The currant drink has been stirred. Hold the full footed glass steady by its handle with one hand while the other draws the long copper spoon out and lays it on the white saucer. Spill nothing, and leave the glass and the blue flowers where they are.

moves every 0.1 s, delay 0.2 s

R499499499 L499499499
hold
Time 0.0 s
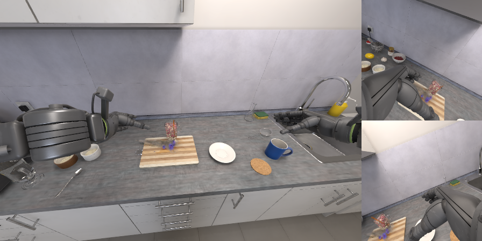C536 R582560328420549534541503591081t513490603i518589604m503590605r489590602l476588586e623587235 L467557325567554550568483428081t513510603i518411604m503411605r489410602l476412586e383542267

Li501500500r500509501l500502501
Lm501500500r500536496l502520506
Li502500500m502500500r502554473l505545497
Lr502545457l506552473
Lr502522461l504534460
hold
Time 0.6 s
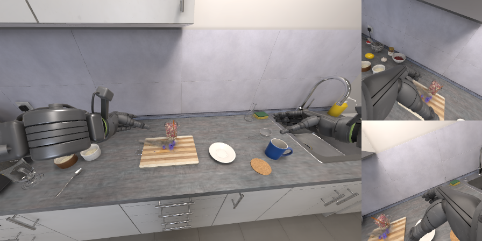C536 R582560328420549534541503591081t513490603i518589604m503590605r489590602l476588586e623587235 L467557325567554550568482428081t513510603i519411604m505411605r491463579l480456584e383542267

Ll500500487
Lr500500498l501500498
Re498505503 Lr500500498l500500498
Re495512509
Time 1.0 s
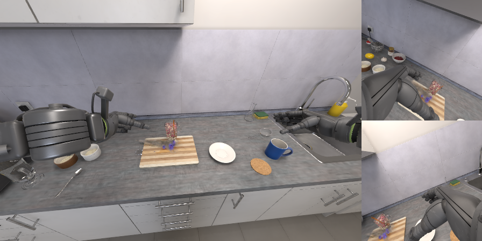C536 R582560328420549534541503591081t513490603i518589604m503590605r489590602l476588586e623587235 L467557325567554550568482428081t513511603i520411604m505411605r491467559l482468552e383542267

Re491519515
Re488523519 Lr500499499
R497500500t500504501i500496501m500496500r500496500l500497502e489519519 L499501500501500500500t500496501i500506501m500504500r500499499
R491503506501499499500t500509501i500491501m500491500r500491500l500493504e495508513 L499505503503501499500t500491501i500512501m500509500
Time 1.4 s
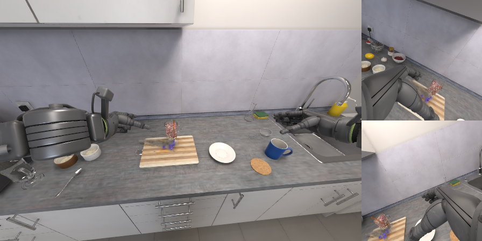C536 R583561328420549534541503591081t513490603i518589604m503590605r489590602l476588586e620592238 L467557325567554550568482428081t513511603i520411604m505411605r491467557l482467551e383542267

R483507513502497498500t500511501i500487501m500488500r500488500l500491504 L498509508505503499500t500489501i500514501m500512500
R475512521503496496500t500513500i500488500m500488500r500488500l501490504 L497513513508504498500t500487500i500512500m500512500
R468515528503495496500t500511500i500489500m500488500r500488500l501491503 L497517517510505498500t500488500i500511500m500512500
R461519535504494495500t500511500i500489500m500488500r500488500l500491502 L496521521512506497500t500489500i500504500m500511500
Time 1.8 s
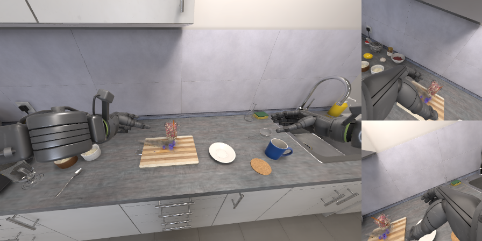C536 R579562331420550533539502592067t513499605i518578606m503580605r490580602l476580590e619593242 L467559327568552551566484427066t513501605i520424606m505421605r491466556l482467550e382545266

R456521540505493495500t500503500i500499500m500498500r500494500 L496524524513508497500i500504500m500505500
R453524543505493494500t501515498i500494499m500497499r500495500l500494500 L495527527515509496500t500498500i500501500m500501500
R453525543505493494500t500502500i500497500m500497500l500499500e497482542 L495529529516509496500t500488499i500507499m500505499r500500498l501500499
R453525543505493494500t500504500i500495500m500495500r500497500l500497500e483504550 L495530530517509496500t500499500i500501500m500502500r500500499
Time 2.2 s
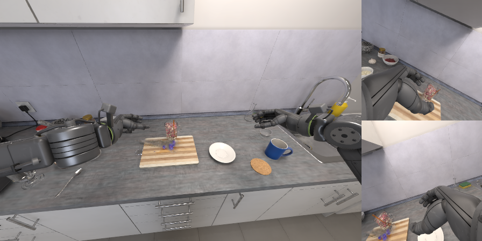C536 R567568343420553529532496595047t513510605i518569606m503570605r490568602l477570592e622585250 L467565334574543552560492421045t513489605i520432606m505431605r491466556l482467550e380553264

R452525544506493493500m500496500r500498500 L495531530517509496500
R450524545506493493500t501513498i500493499 L495531530517509497500i500498500r500500501e504542499
R448524545506492493500t500499500i500499500l500501500 L496531530517509497500l500500501e507551499
R447523545505492493500t500498500i500501500m500499500l500499500 L496531530517509496500e512558499
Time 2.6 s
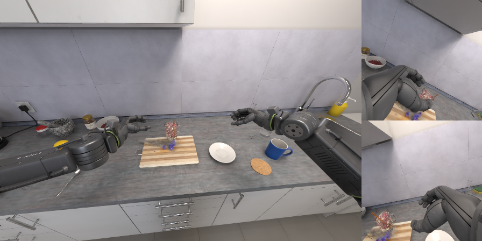C536 R551578359422557526523488597034t513517604i518563605m503565605r490565602l477566592e615589266 L466575346581529550551507414041t513487605i520433605m505433605r492467555l482467550e379564263

R447524544505492493500t499494501 L497532531518509496500e519567498
R448524544505493493500 L499532531518509496500e529576497
R449526542506493494500 L502532530517509496500e542585496
R449530539506493494500 L505531528516508496500e556588495
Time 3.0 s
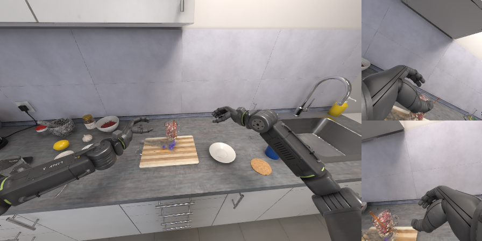C536 R535586373424562522513482597036t513515605i518563605m503564605r490565602l477566592e601595281 L466584356588516545542522412042t513488605i520433605m505433605r492466556l482467550e384583263

R451533534506493494500 L507530525514507496500e567583495
R455535527505493494500 L510528521512505497500e570569497
R461534519504494495500 L512524516511504497500e565551501
R468531512504495496500 L514518511510504497500e555535504
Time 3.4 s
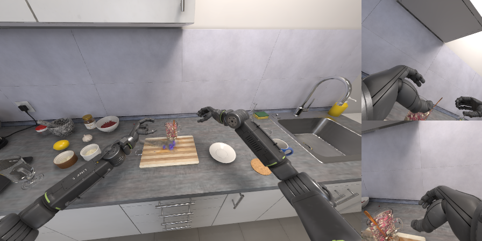C536 R521594384427565519504476597036t513515605i518564605m503564605r490565602l477565592e587597291 L468592363592507539534534413042t513488605i520433605m505433605r492466556l482467550e403609262

R476524507503497497500 L513512507508503497500e543522505
R485516504 L509506503505502498500e528512504
L505503501e515505503
hold
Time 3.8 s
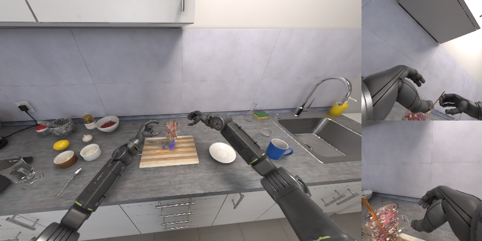C536 R511604388428568518498473596036t513515605i518564605m503564605r490565602l477565592e579599294 L472598367594500535532542415042t513488605i520433605m505433605r492466556l482467550e417618262

hold
hold
hold
hold
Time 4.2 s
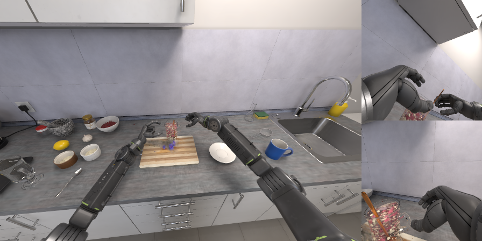C536 R510606389429568518498472596036t513515605i518564605m503564605r490565602l477565592e578599294 L473598368594500535531543415042t513488605i520433605m505433605r492466556l482467550e419618263

R500498498
R500498497 L500498498
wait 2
L500499498
hold
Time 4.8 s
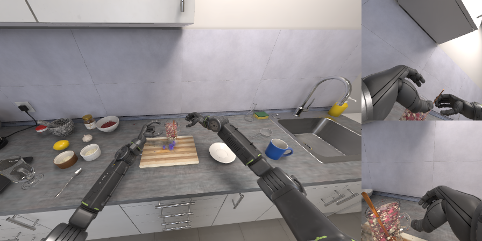C536 R510606388429568518498472596036t513515605i518564605m503564605r490565602l477565592e578599294 L473598367594500535532543415042t513488605i520433605m505433605r492466556l482467550e418618262

hold
Re501496502
Re509487505
Re517475508
R500499498e521467510
Re520463511
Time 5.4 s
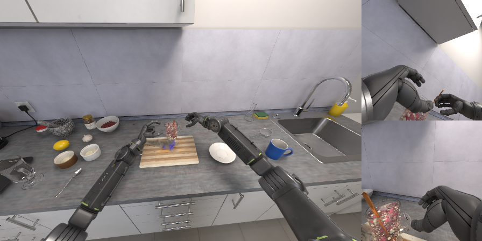C536 R510606388429568518498472596036t513515605i518564605m503564605r490565602l477565592e581596295 L473598367594500535532543415042t513488605i520433605m505433605r492466556l482467550e418618262

Re517462511
Re513462511
Re510462510
Re506462511
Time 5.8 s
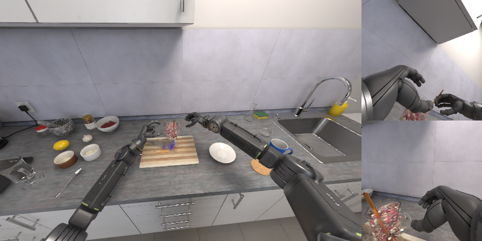C536 R509605388429568518498472596036t513515605i518564605m503564605r490565602l477565592e587584298 L473598367594500535532543415042t513488605i520433605m505433605r492466556l482467550e418618262

hold
Re501480506
R501500498
hold
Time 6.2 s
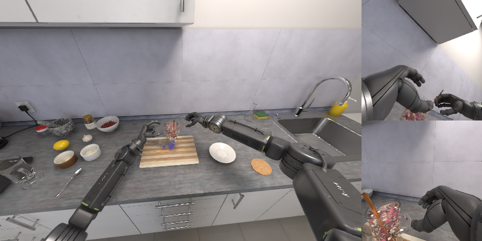C536 R510605388429568518498472596036t513515605i518564605m503564605r490565602l477565592e589575300 L473598367594500535531543415042t513488605i520433605m505433605r492466556l482467550e418618262

hold
hold
hold
R494505500500499499500t500505500i500496500m500496500r500495500l500497500
R489510501500498499500i500495500
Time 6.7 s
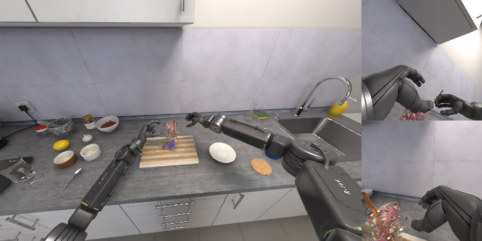C536 R510605388429568518498472596036t513515605i518564605m503564605r490564602l477565592e590573300 L473598367594500535531543415042t513488605i520433605m505433605r492466556l482467550e418618262

R485514502m500496500
R483515503500498500500t500505499m500499500r500498500l500497500
R482517502t500501500m500499500l500499500
R483516502500499500500l500499500
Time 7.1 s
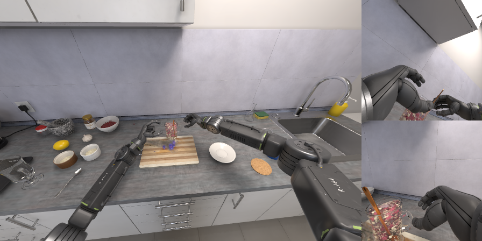C536 R506609389429568516496472596026t513520604i518559605m503560605r490560602l477562592e586574302 L473598367594500535532543415042t513488605i520433605m505433605r492466556l482467550e418618262

R484515501
R487512501
R491508500
hold
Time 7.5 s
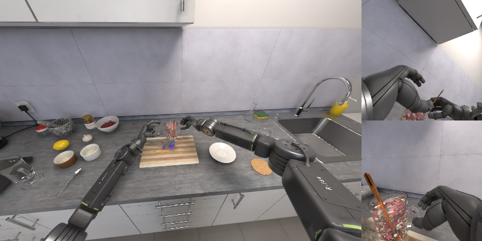C536 R501615390429568516495473596026t513520605i518559605m503559605r490559602l477561592e580577304 L473598367594500535532543415042t513488605i520433605m505433605r492466556l482467550e418618262

hold
Rt500503500i500497500m500498500r500497500l500498500
Rt500505500i500495500m500496500r500495500l500496500
Rt500505500i500495500m500496500r500495500l500495500
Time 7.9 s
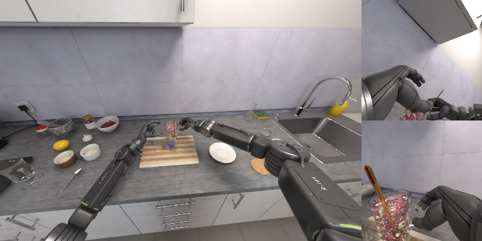C536 R500615391429568516495472596025t513521605i518558605m503559605r490559602l477561592e579578304 L473598367594500535531543415042t513488605i520433605m505433605r492466556l482467550e418618262

Rt500505500i500495500m500496500r500495500l500495500
Rt500505500i500495500m500496500r500495500l500494500
Rt500504500i500495500m500496500r500495500l500494499
Rt500505500i500495500m500496500r500494500l500493499
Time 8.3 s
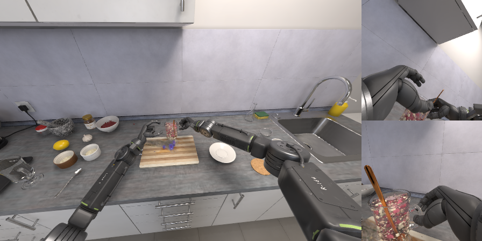C536 R500615391429568516495472596013t513527605i518552605m504554605r490552602l477555592e579578304 L473598367594500535532543415042t513488605i520433605m505433605r492466556l482467550e418618262

Rt500505500m500496500r500494500l500494500
Rt500505500i500500499m500496501r500494500l500495500
Rt500500499i500500499m500496500r500495500l500495500
Rt500502499i500497499m500500499r500498500l501497500
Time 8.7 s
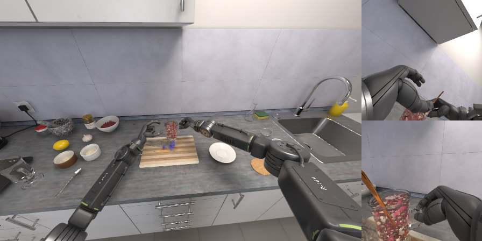C536 R500615391429568516495472596006t513531605i518550606m504549605r490545603l476547592e579578304 L473598367594500535531543415042t513488605i520433605m505433605r492466556l482467550e418618262

Rt500507498i500494499m500499499
Rt501512496i499492498m500498498
Rt501510497m500498499
R500499498t500509497
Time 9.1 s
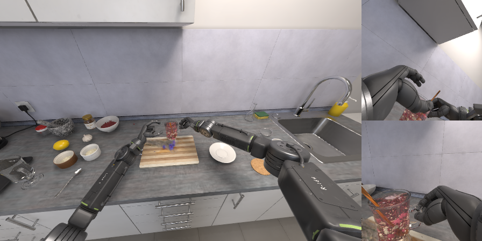C536 R500615391429568516495473596004t513532605i518549606m503549605r490543603l477544592e579578304 L473598367594500535532543415042t513488605i520433605m505433605r492466556l482467550e418618262

hold
hold
Ri500494498
hold
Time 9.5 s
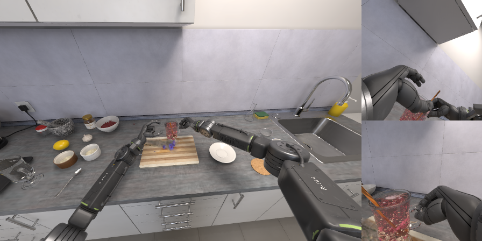C536 R500615391429568516495472596004t513532604i517549606m503549605r490543603l477544592e579578304 L473598367594500535531543415042t513488605i520433605m505433605r492466556l482467550e418618262

hold
hold
hold
hold
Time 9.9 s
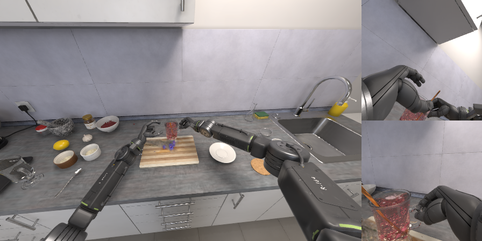C536 R500615391429568516495473596004t513532604i518549606m503549605r490543603l477544592e579578304 L473598367594499535531543415042t513488605i520433605m505433605r492466556l482467550e418618262

hold
hold
hold
hold
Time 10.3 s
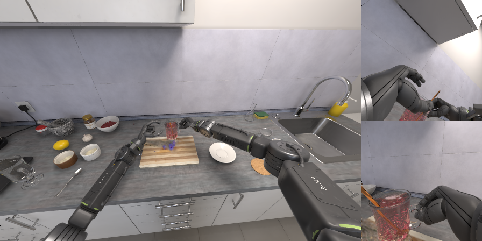C536 R500615391429568516495473596004t513532604i518549606m503549605r490543603l477544592e579578304 L473598367594499535531543415042t513488605i520433605m505433605r492466556l482467550e418618262

hold
hold
hold
hold
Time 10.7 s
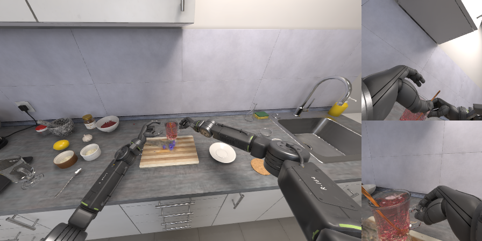C536 R500615391429568516495473596004t513532604i518549606m503549605r490543603l477544592e579578304 L473598367594499535532543415042t513488605i520433605m505433605r492466556l482467550e418618262

hold
hold
hold
hold
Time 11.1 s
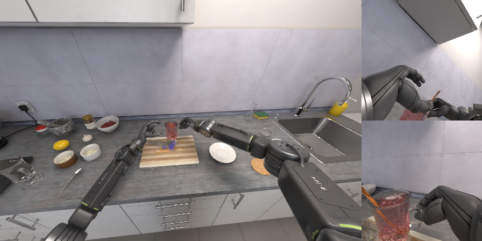C536 R500615391429568516495473596004t513532604i518549606m503549605r490543603l477544592e579578304 L473598367594499535532543415042t513488605i520433605m505433605r492466556l482467550e418618262

hold
hold
hold
hold
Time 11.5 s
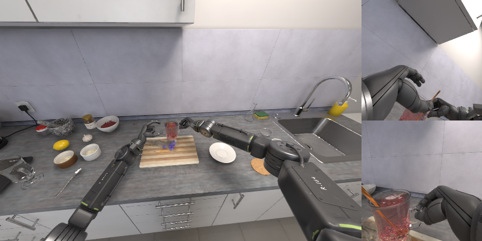C536 R500615391429568516495473596004t513532604i518549606m503549605r490543603l477544592e579578304 L473598367594499535532543415042t513488605i520433605m505433605r492466556l482467550e418618262

hold
hold
hold
hold
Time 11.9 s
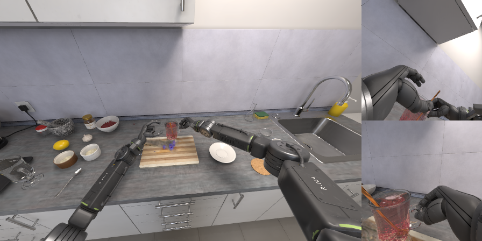C536 R500615391429568516495473596004t513532604i518549606m503549605r490543603l477544592e579578304 L473598367594499535532543415042t513488605i520433605m505433605r492466556l482467550e418618262

hold
hold
hold
hold
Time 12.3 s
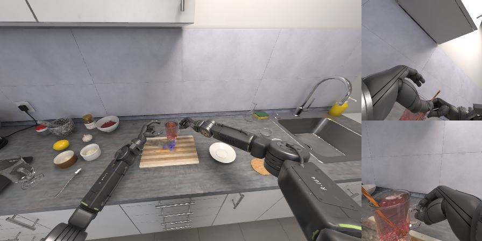C536 R500615391429568516495473596004t513532604i518549606m503549605r490543603l477544592e579578304 L473598367594499535532543415042t513488605i520433605m505433605r492466556l482467550e418618262

hold
hold
Rt499508497m500497499
hold
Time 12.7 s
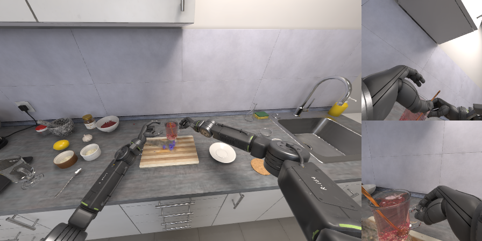C536 R500615391429568516495473596004t513532604i518549606m503549605r490543603l477544592e579578304 L473598367594499535532543415042t513488605i520433605m505433605r492466556l482467550e418618262

hold
hold
hold
hold
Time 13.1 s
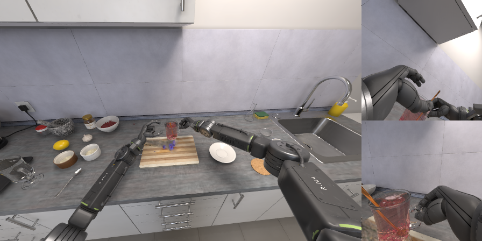C536 R500615391429568516495472596004t513532604i518549606m503549605r490543603l477544592e579578304 L473598367594499535532543415042t513488605i520433605m505433605r492466556l482467550e418618262

hold
Rt500509497i500493498
hold
Rt500510497
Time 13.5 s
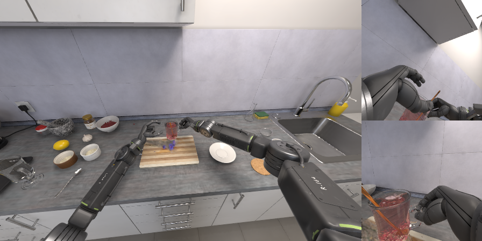C536 R500615391429568516495472596004t513532604i518549606m503549605r490543603l477544592e579578304 L473598367594499535532543415042t513488605i520433605m505433605r492466556l482467550e418618262

hold
hold
hold
L503499501500503500500t500496500i500503500m500503500
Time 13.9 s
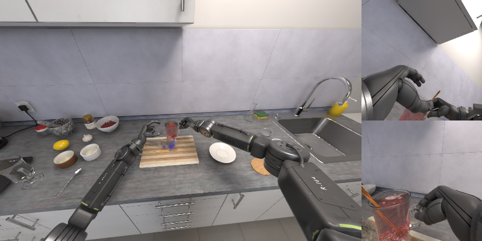C536 R500615391429568516495473596004t513532605i518548606m503549605r490543603l477544592e579578304 L473598367594499535531543415042t513488605i520433605m505433605r492466556l482467550e418618262

Rt500511496 L506498504500507500500t500491500i500509500m500509500
L510498508499512500500t500497500i500501500m500501500
Ri499492497 L513498510499516500500t500493499i500503500m500503499r500500498l500500498
L514498510498518500500t500497500i500503500m500504500r500500499l500500499
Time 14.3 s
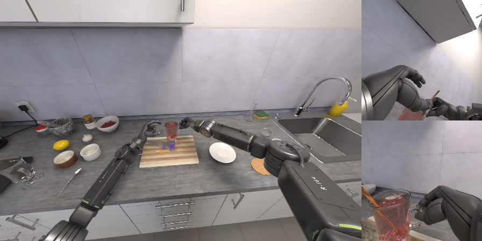C536 R500615391429568516495473596004t513532604i518548606m503549605r490543603l477544592e579578304 L475598369596499529526543413031t513482605i520439605m505439605r492466556l482467550e419617265

Rm500497498 L514498509498517500500t500496500m500505500
L516498508499513501500t500497500i500505500m500504500r500500501l500500501
L517498506499509501500i500501500m500501500
L519498505t500493498i500503499m500503499r500499499l500500499
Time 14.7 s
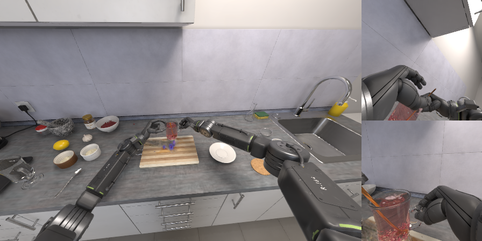C536 R500615391429568516495473596003t513532604i518548606m503548604r490543603l477544592e579578304 L480598371599500511510541409024t513479604i520442605m505442605r492467555l482467549e421611274

L518498503500503500500t499500500i500501500m500501500r500499500l501500500
L513499501500501500500t500497499i500502499m500502499r500500499
L508498500t501494499i500504500m500503499r500500498l501499498
Lt500501500i500499500m500500501r500500501l500500501
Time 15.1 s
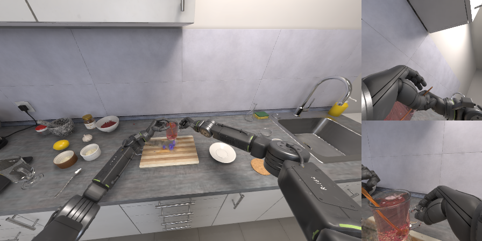C536 R500615391429568516495473596003t513532604i518548606m503548604r490543603l477544592e579578304 L485597373600500506505541409019t513475604i520444605m505444605r492466555l482467550e424609278

L501499499t500498500i500501500m500501500r500500499l500500499
Lt499501502i500502501m500502501r500500502l500500502
Lt500499501m500504500l500500501
Lt500498501i500504501m500504501r500500501
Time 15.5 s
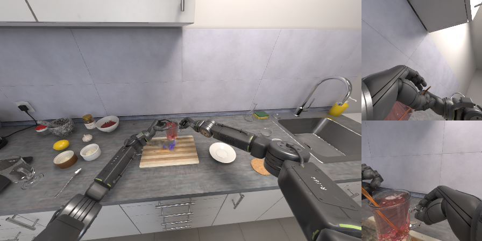C536 R500615391429568516495473596003t513532604i518548606m503548604r490543603l477544592e579578304 L486597373600500506505541409015t513473604i520446605m505446605r492466554l482467549e424609278

Lt500495500i500506500m500505500
Li500506500m500505500
Lt500495500i500507500m500506500
Lt500495500i500507500m500505500
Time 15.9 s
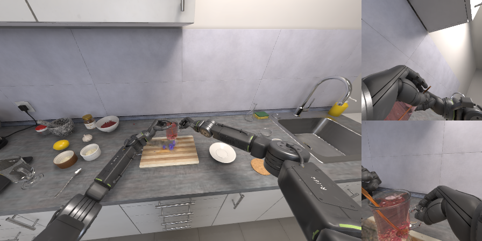C536 R500615391429568516495473596003t513532604i518548606m503548604r490543603l477544592e579578304 L486597373600500506506541409004t513469605i520452606m505452605r492466556l482467550e424609278

Lt500495500m500505500
Lt500498499m500501499
Lt501492497i499504498m500502498r500500499l500500499
Lt501487495i498505498m500503497r500500497l501500498
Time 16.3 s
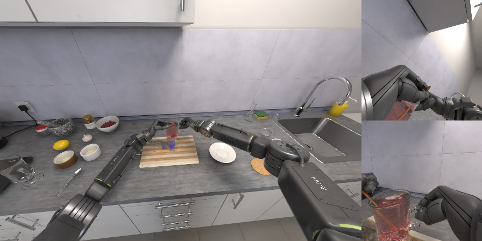C536 R500615391429568516495473596003t513532604i518548606m503548604r490543603l477544592e579578304 L486597373600500506506541409000t513468605i520457606m505456606r492466556l482467550e424609278

Li499504498
Lt502486495i499505498m500504498l501500498
Lt502487496m499504499r500500498l501500498
Lr500500498
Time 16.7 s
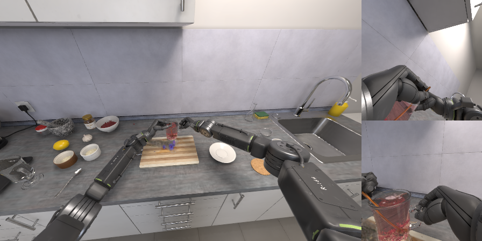C536 R500615391429568516495473596003t513532604i518548606m503548604r490543603l477544592e579578304 L486597373600500506506541409000t512468605i520458605m506456604r492466553l483467548e424609278

Lr500500498l500500498
hold
L500498498t502487495r500500498l500500498
L500492498
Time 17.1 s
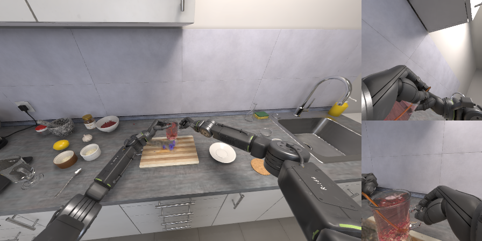C536 R500615391429568516495473596003t513532604i518548606m503548604r490543603l477544592e579578304 L486597373600500506506541409000t512468605i520458605m505457605r492466551l483467546e424609278

L500484497
L499474496r500499498l500499499
L499466494
Rt499512496m501498500 L499457493
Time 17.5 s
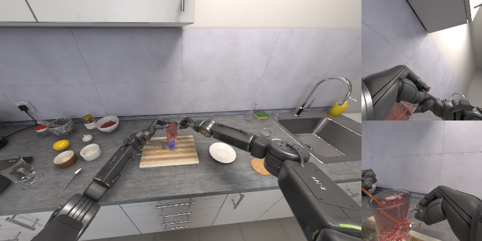C536 R500615391429568516495473596003t513532604i518548606m503548604r490543603l477544592e579578304 L486592372600500506506541409000t512468605i520459605m505457605r492466549l482467544e422608278

L498451493
L498449493e473469509
L498450493i499503499r499499499l500499499e472465510
L498455493e475465509
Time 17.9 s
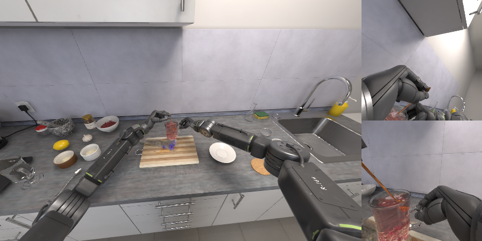C536 R500615391429568516495473596004t512532605i518548606m504549605r490543603l477544592e579578304 L485579371600500506506541409000t512468605i520459605m505456605r492465548l482466544e415602280

L498462494e480469508
L499475495
L500486497
hold
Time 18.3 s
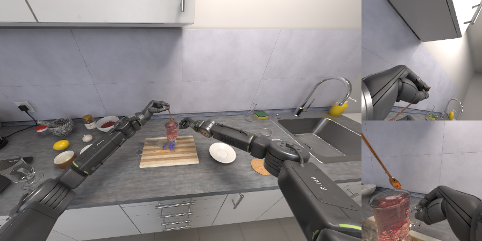C536 R500616391429568516495473596004t512532605i518548606m504549605r490543603l477544592e579578304 L485567369600500506506541409000t512468605i521458605m505456605r491465547l482465543e407592282

hold
hold
hold
hold
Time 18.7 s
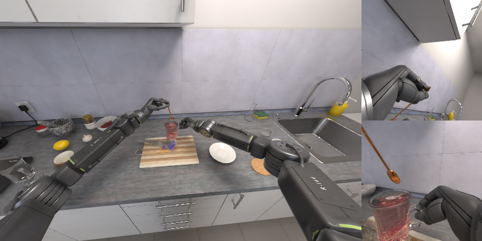C536 R500616391429568516495473596004t512532605i518548606m504549605r490543603l477544592e579578304 L485566369600500506506541409000t512468605i521458606m505456605r491465547l482465543e407591282

hold
hold
hold
L503498488502501502500
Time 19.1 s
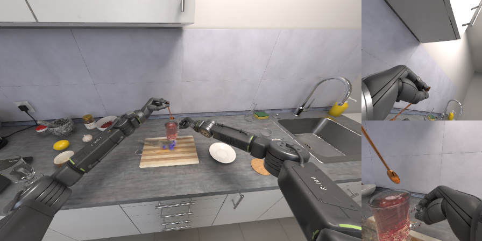C536 R500616391429568516495473596004t512532605i518548606m504549605r490543603l477544592e579578304 L485566369600500506506541409000t512468605i521458606m505456605r491465547l482465543e407591282

L507496477505502505500
L511494464508503508500t503486495i498505498r500499499e481489491
L515493454511505510500
L520497446513506513500
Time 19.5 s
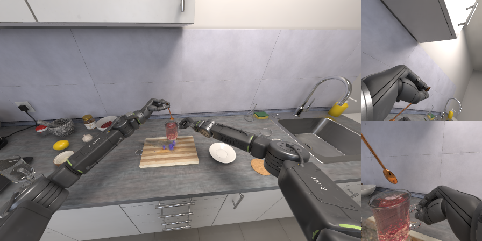C536 R500616391429568516495473596004t512532605i518548606m504549605r490543603l477544592e579578304 L486565364600504505503545410000t512468605i520458606m505456605r491464547l482465543e403590280

L524503441515506514500
L529513440516507515500
L532523443516507516500
L535535451516507516500
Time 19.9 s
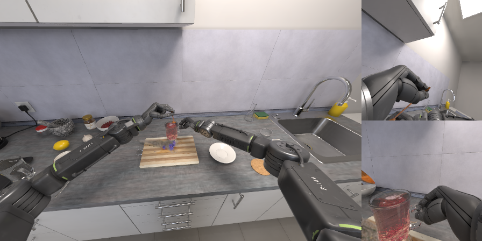C536 R500616391429568516495473596004t512533605i518548606m504549605r490543603l477544592e579578304 L494567344598520500488558420000t513468605i520458605m505456605r491464547l482465543e397587276

L536544459517507516500
Rt500511496m500496498 L536550466517507516500
L535554471517507516500
L535556474516507516500
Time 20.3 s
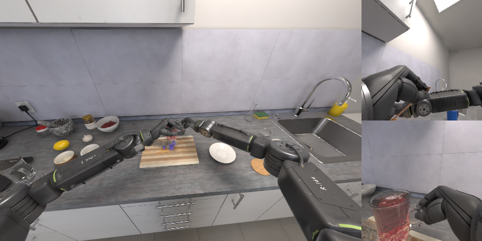C536 R500616391429568516495473596003t512532605i518548606m504549605r490543603l477544592e579578304 L506582332593537499472568433000t513468605i520458605m505456605r491464547l482465543e397590275

L535557476516507516500
L536557477516507516500
L537556479516507516500
L541555483516507516500
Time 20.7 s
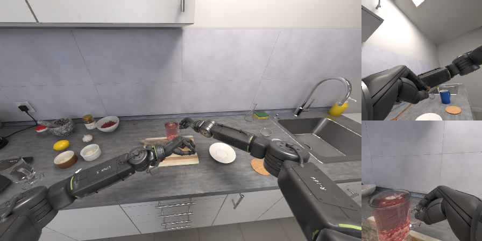C536 R500616391429568516495473596003t513532605i518548606m504549605r490543603l477544592e579578304 L515598325586551500457573446000t513468605i520458605m505456605r491464547l482465543e403595277

L545552489517506517500i499503499
L550547498517506517500
L554542507516506516500
L557534517515506515500
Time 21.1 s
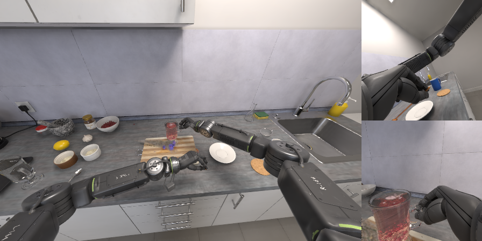C536 R500616391429569516495473596003t513532605i518548606m504549605r490543603l477544592e579578304 L529616321576565505441572463000t513467605i520458606m505456605r491464547l482465543e414597283

L558527524513505513500e566498524
L554520528509503509500
L549516528505501505500
L542512525
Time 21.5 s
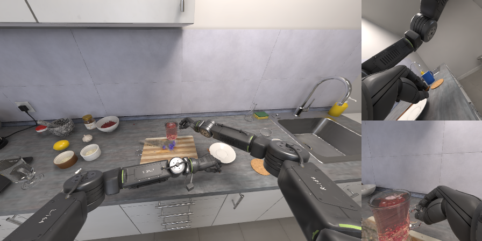C536 R500616391429568516495473596003t513532605i518548606m504548605r490543603l477544592e579578304 L547627328567574510429567478000t513467605i520457606m505456605r491464547l482465543e434597291

L535510521
L528510517e546506494
L522511514e539503494
L515513510e532503493
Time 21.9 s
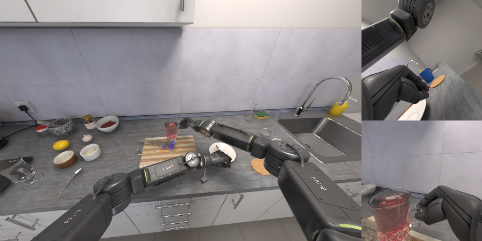C536 R500615391429568516495473596003t513532605i518548606m504548605r490543603l477544592e579578304 L560631337565575511428566479000t513467605i520457606m505456605r491464547l482465543e451600290

L509513506e524504493
L504512502e516503494
L502511500e511503496
L500509499e507502497
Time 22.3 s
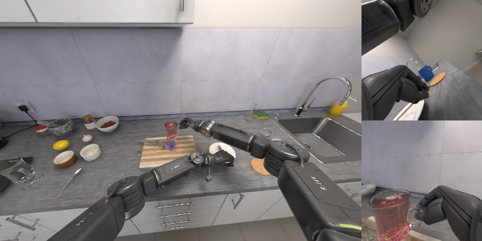C536 R500616391429568516495473596003t513532605i518548606m504548605r490543603l477544592e579578304 L563635339565575511428566479000t513467605i520457606m505456605r491464547l482465543e460601288

L500507499
L499504499
Lt501489497m500503499
Lt500496499i500501500m500501500
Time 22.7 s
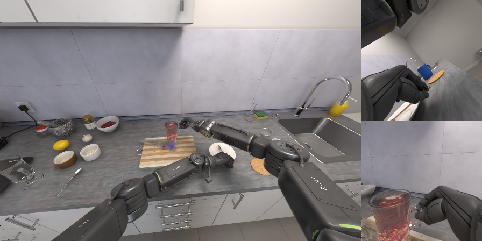C536 R500616391429568516495473596003t513532605i518548606m504548605r490543603l477544592e579578304 L564638339565575512428566479000t513467605i520457606m505456605r491464547l482465543e462602287

Lt500501500i500499500m500499500
Lt500501500
Lt501502499i500498500m500498499
Lt501502499i500495501m500497500
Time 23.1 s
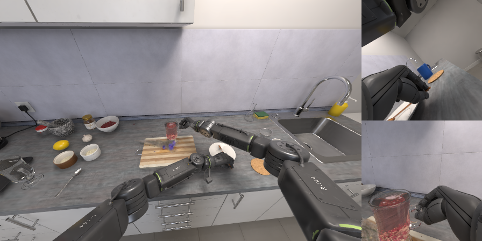C536 R500616391429568516495473596003t513532605i518548606m504548605r490543603l477544592e579578304 L564638339565575512428566479001t512469605i520458606m505455606r491464547l482465543e462602287

Lt501505499i500491500m500494500r500501501l500500501
Lt500511499i501482499m500489500l501502502
Lt500510500i500490499r500502505l500502504
Lt500506500i500491499r500501504l500501503
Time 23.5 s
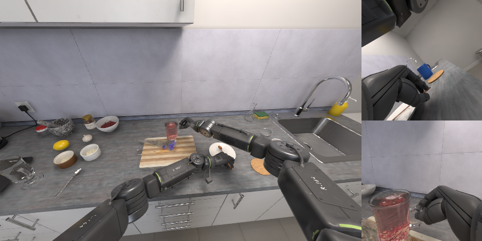C536 R500616391429568516495473596003t513532605i518548606m504548605r490543603l477544592e579578304 L564638339565575512428566479012t513475604i520451606m505449605r491465548l482466544e462602287

Li500497500l500500502
Lr500500502l501500501
Ll501500501
Lr500500502l500500501
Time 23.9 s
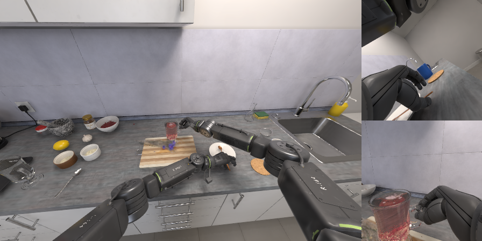C536 R500616391429568516495473596003t513532605i518548606m504548605r490543603l477544592e579578304 L564638339565575512428566479026t513481604i520442605m505443605r492466552l482467547e462602287

Ll500500501
Lr500500502l500500501
Ll500500501
Lr500500502l500500501
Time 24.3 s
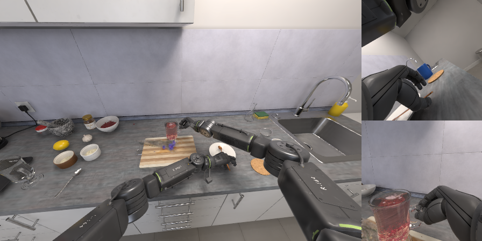C536 R500616391429568516495473596003t513532605i518548606m504548605r490543603l477544592e579578304 L564638339565575512428566479026t513481604i520442605m505443605r492466554l482467548e462602287

Ll500500501
hold
Ll501500501
L498499498
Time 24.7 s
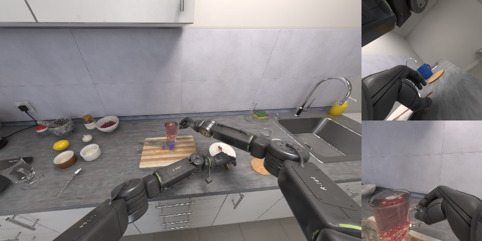C536 R500616391429568516495473596003t513532605i518548606m504548605r490543603l477544592e579578304 L564638339565575512428566479026t513481604i520442605m505443605r492466555l482467549e462602287

hold
hold
Lt500498500
hold
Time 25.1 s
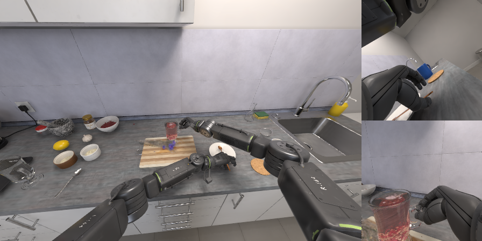C536 R500616391429568516495473596003t513532605i518548606m504548605r490543603l477544592e579578304 L563638339565575512428566479026t513481604i520442605m505443605r492466556l482467550e461602287

L499498499
hold
hold
Rt501507498i500495498m500498499 L494496498t500505500i500495500m500494500
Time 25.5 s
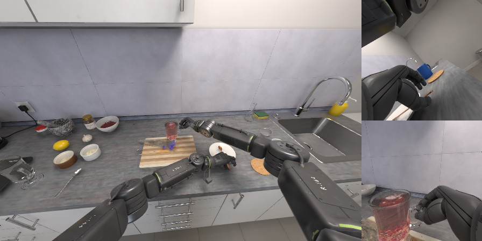C536 R500616391429568516495473596003t513532605i518548606m504548605r490543603l477544592e579578304 L563638339565575512428566479024t513479604i520442605m505443605r492466556l482467550e461602287

Rt500501500i500499500m500499500 L489493496t500508500i500492500m500492500
Rt500499500i500501500m500501500r500501500l500501500 L481489493
Rt499499500i500502500m500502500r500502500l500502500 L475486489
Rt500498500i500502500m500503500r500503500l500503500 L468484481
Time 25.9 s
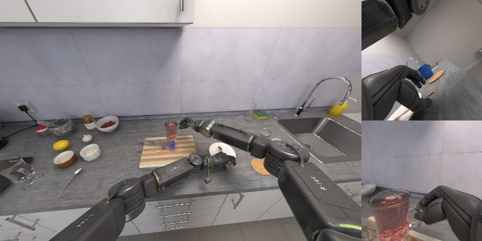C536 R500616391429568516495472596006t513531605i518549606m503549605r490543603l477544592e578578304 L561637338565575512428566479037t513485604i520436605m505436605r492466556l482467550e457602288

Rt500498500i500502500m500503500r500503500l500503500 L464483473
Rt500491499i500506499m500507500r500510500l500509500 L460483466
R499498497t500487499i500511499m500512500r500514500l500513500 L458483461
R502495497t500488500l500512500 L459484461
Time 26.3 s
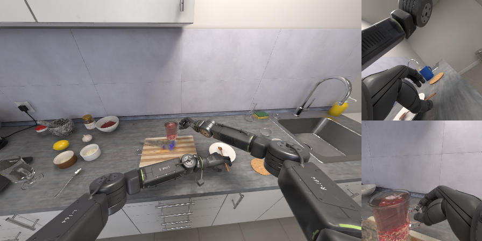C536 R500616391429568516495472596012t513528605i518552606m503553605r490548602l477549592e579578304 L550632332565575512428566479040t513487604i520434605m505435605r492466556l482467550e440598291

R507491496i500507500m500506500r500509500l500509500 L463485464
R513485495r500506500l500507500 L469488470
R518480494 L476490476
R521473493 L485493484
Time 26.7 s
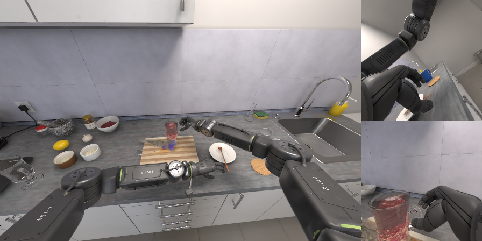C536 R502613390429568516495472596034t513516605i518562605m503563605r489561603l477562592e581576304 L538627321565575512428566478040t513487604i520434605m505435605r492466556l482467550e424592291

R524469492 L492496491
R525466492
R524466492
R520469493
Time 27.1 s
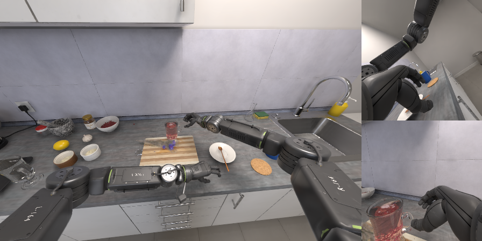C536 R510603389429568516495472596034t513516605i518563605m503563605r489563603l477565592e589571302 L535626317565575512428566479040t513487604i520434605m505435605r492466556l482467550e419590290

R516474494
R509482495
hold
hold
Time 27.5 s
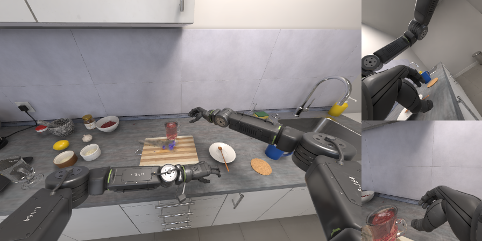C536 R515596388429568516495472596034t513516605i518563605m503563605r489563603l477565592e594565299 L534626317565575512428566479040t513487604i520434605m505435605r492466556l482467550e419590290

hold
hold
hold
hold
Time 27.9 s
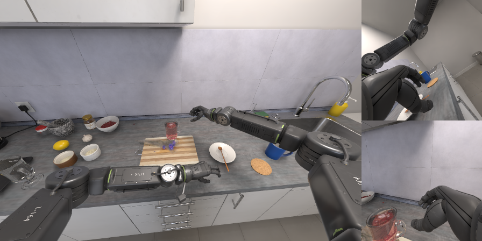C536 R516595387429568516495472596034t513516605i518563605m503563605r489563603l477565592e594565299 L534626317565575512428566479040t513487604i520434605m505435605r492466556l482467550e419590290

hold
R498499497
hold
hold
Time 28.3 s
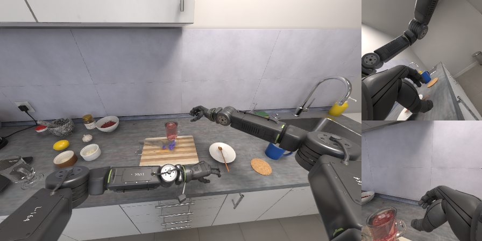C536 R516595387429568516495472596034t513516605i518563605m503563605r489563603l477565592e594565299 L534626317565575512428566479040t513487604i520434605m505435605r492466556l482467550e419590290

hold
hold
hold
hold
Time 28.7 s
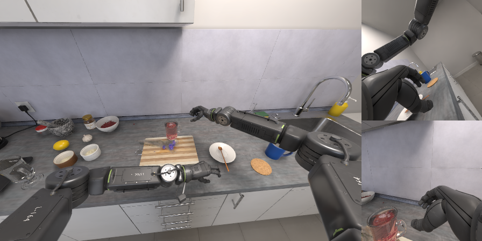C536 R516595387429568516495472596034t513516605i518563605m503563605r489563603l477565592e594565299 L534626317565575512428566479040t513487604i520434605m505435605r492466556l482467550e419590290

hold
hold
hold
hold
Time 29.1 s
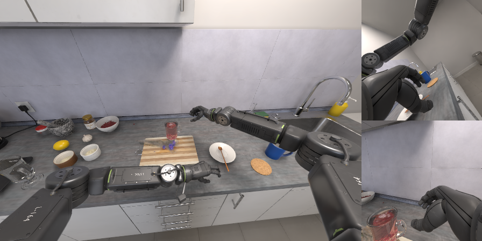C536 R516595387429568516495472596034t513516605i518563605m503563605r489563603l477565592e594565299 L534626317565575512428566479040t513487604i520434605m505435605r492466556l482467550e419590290

hold
hold
hold
hold
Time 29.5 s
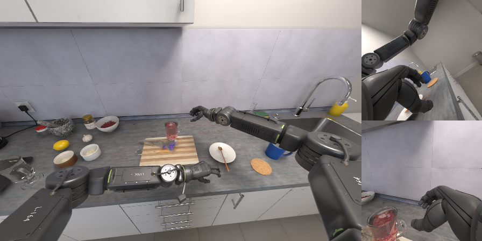C536 R516595387429568516495472596034t513516605i518563605m503563605r489563603l477565592e594565299 L534626317565575512428566479040t513487604i520434605m505435605r492466556l482467550e419590290

hold
hold
hold
hold
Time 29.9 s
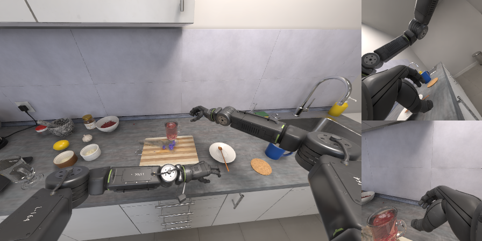C536 R516595387429568516495472596034t513516605i518563605m503563605r489563603l477565592e594565299 L534626317565575512428566479040t513487604i520434605m505435605r492466556l482467550e419590290

hold
hold
hold
hold
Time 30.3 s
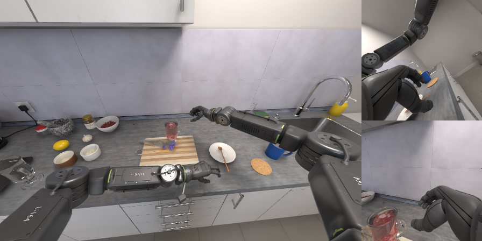C536 R516595387429568516495472596034t513516605i518563605m503563605r489563603l477565592e594565299 L534626317565575512428566479040t513487604i520434605m505435605r492466556l482467550e419590290

done
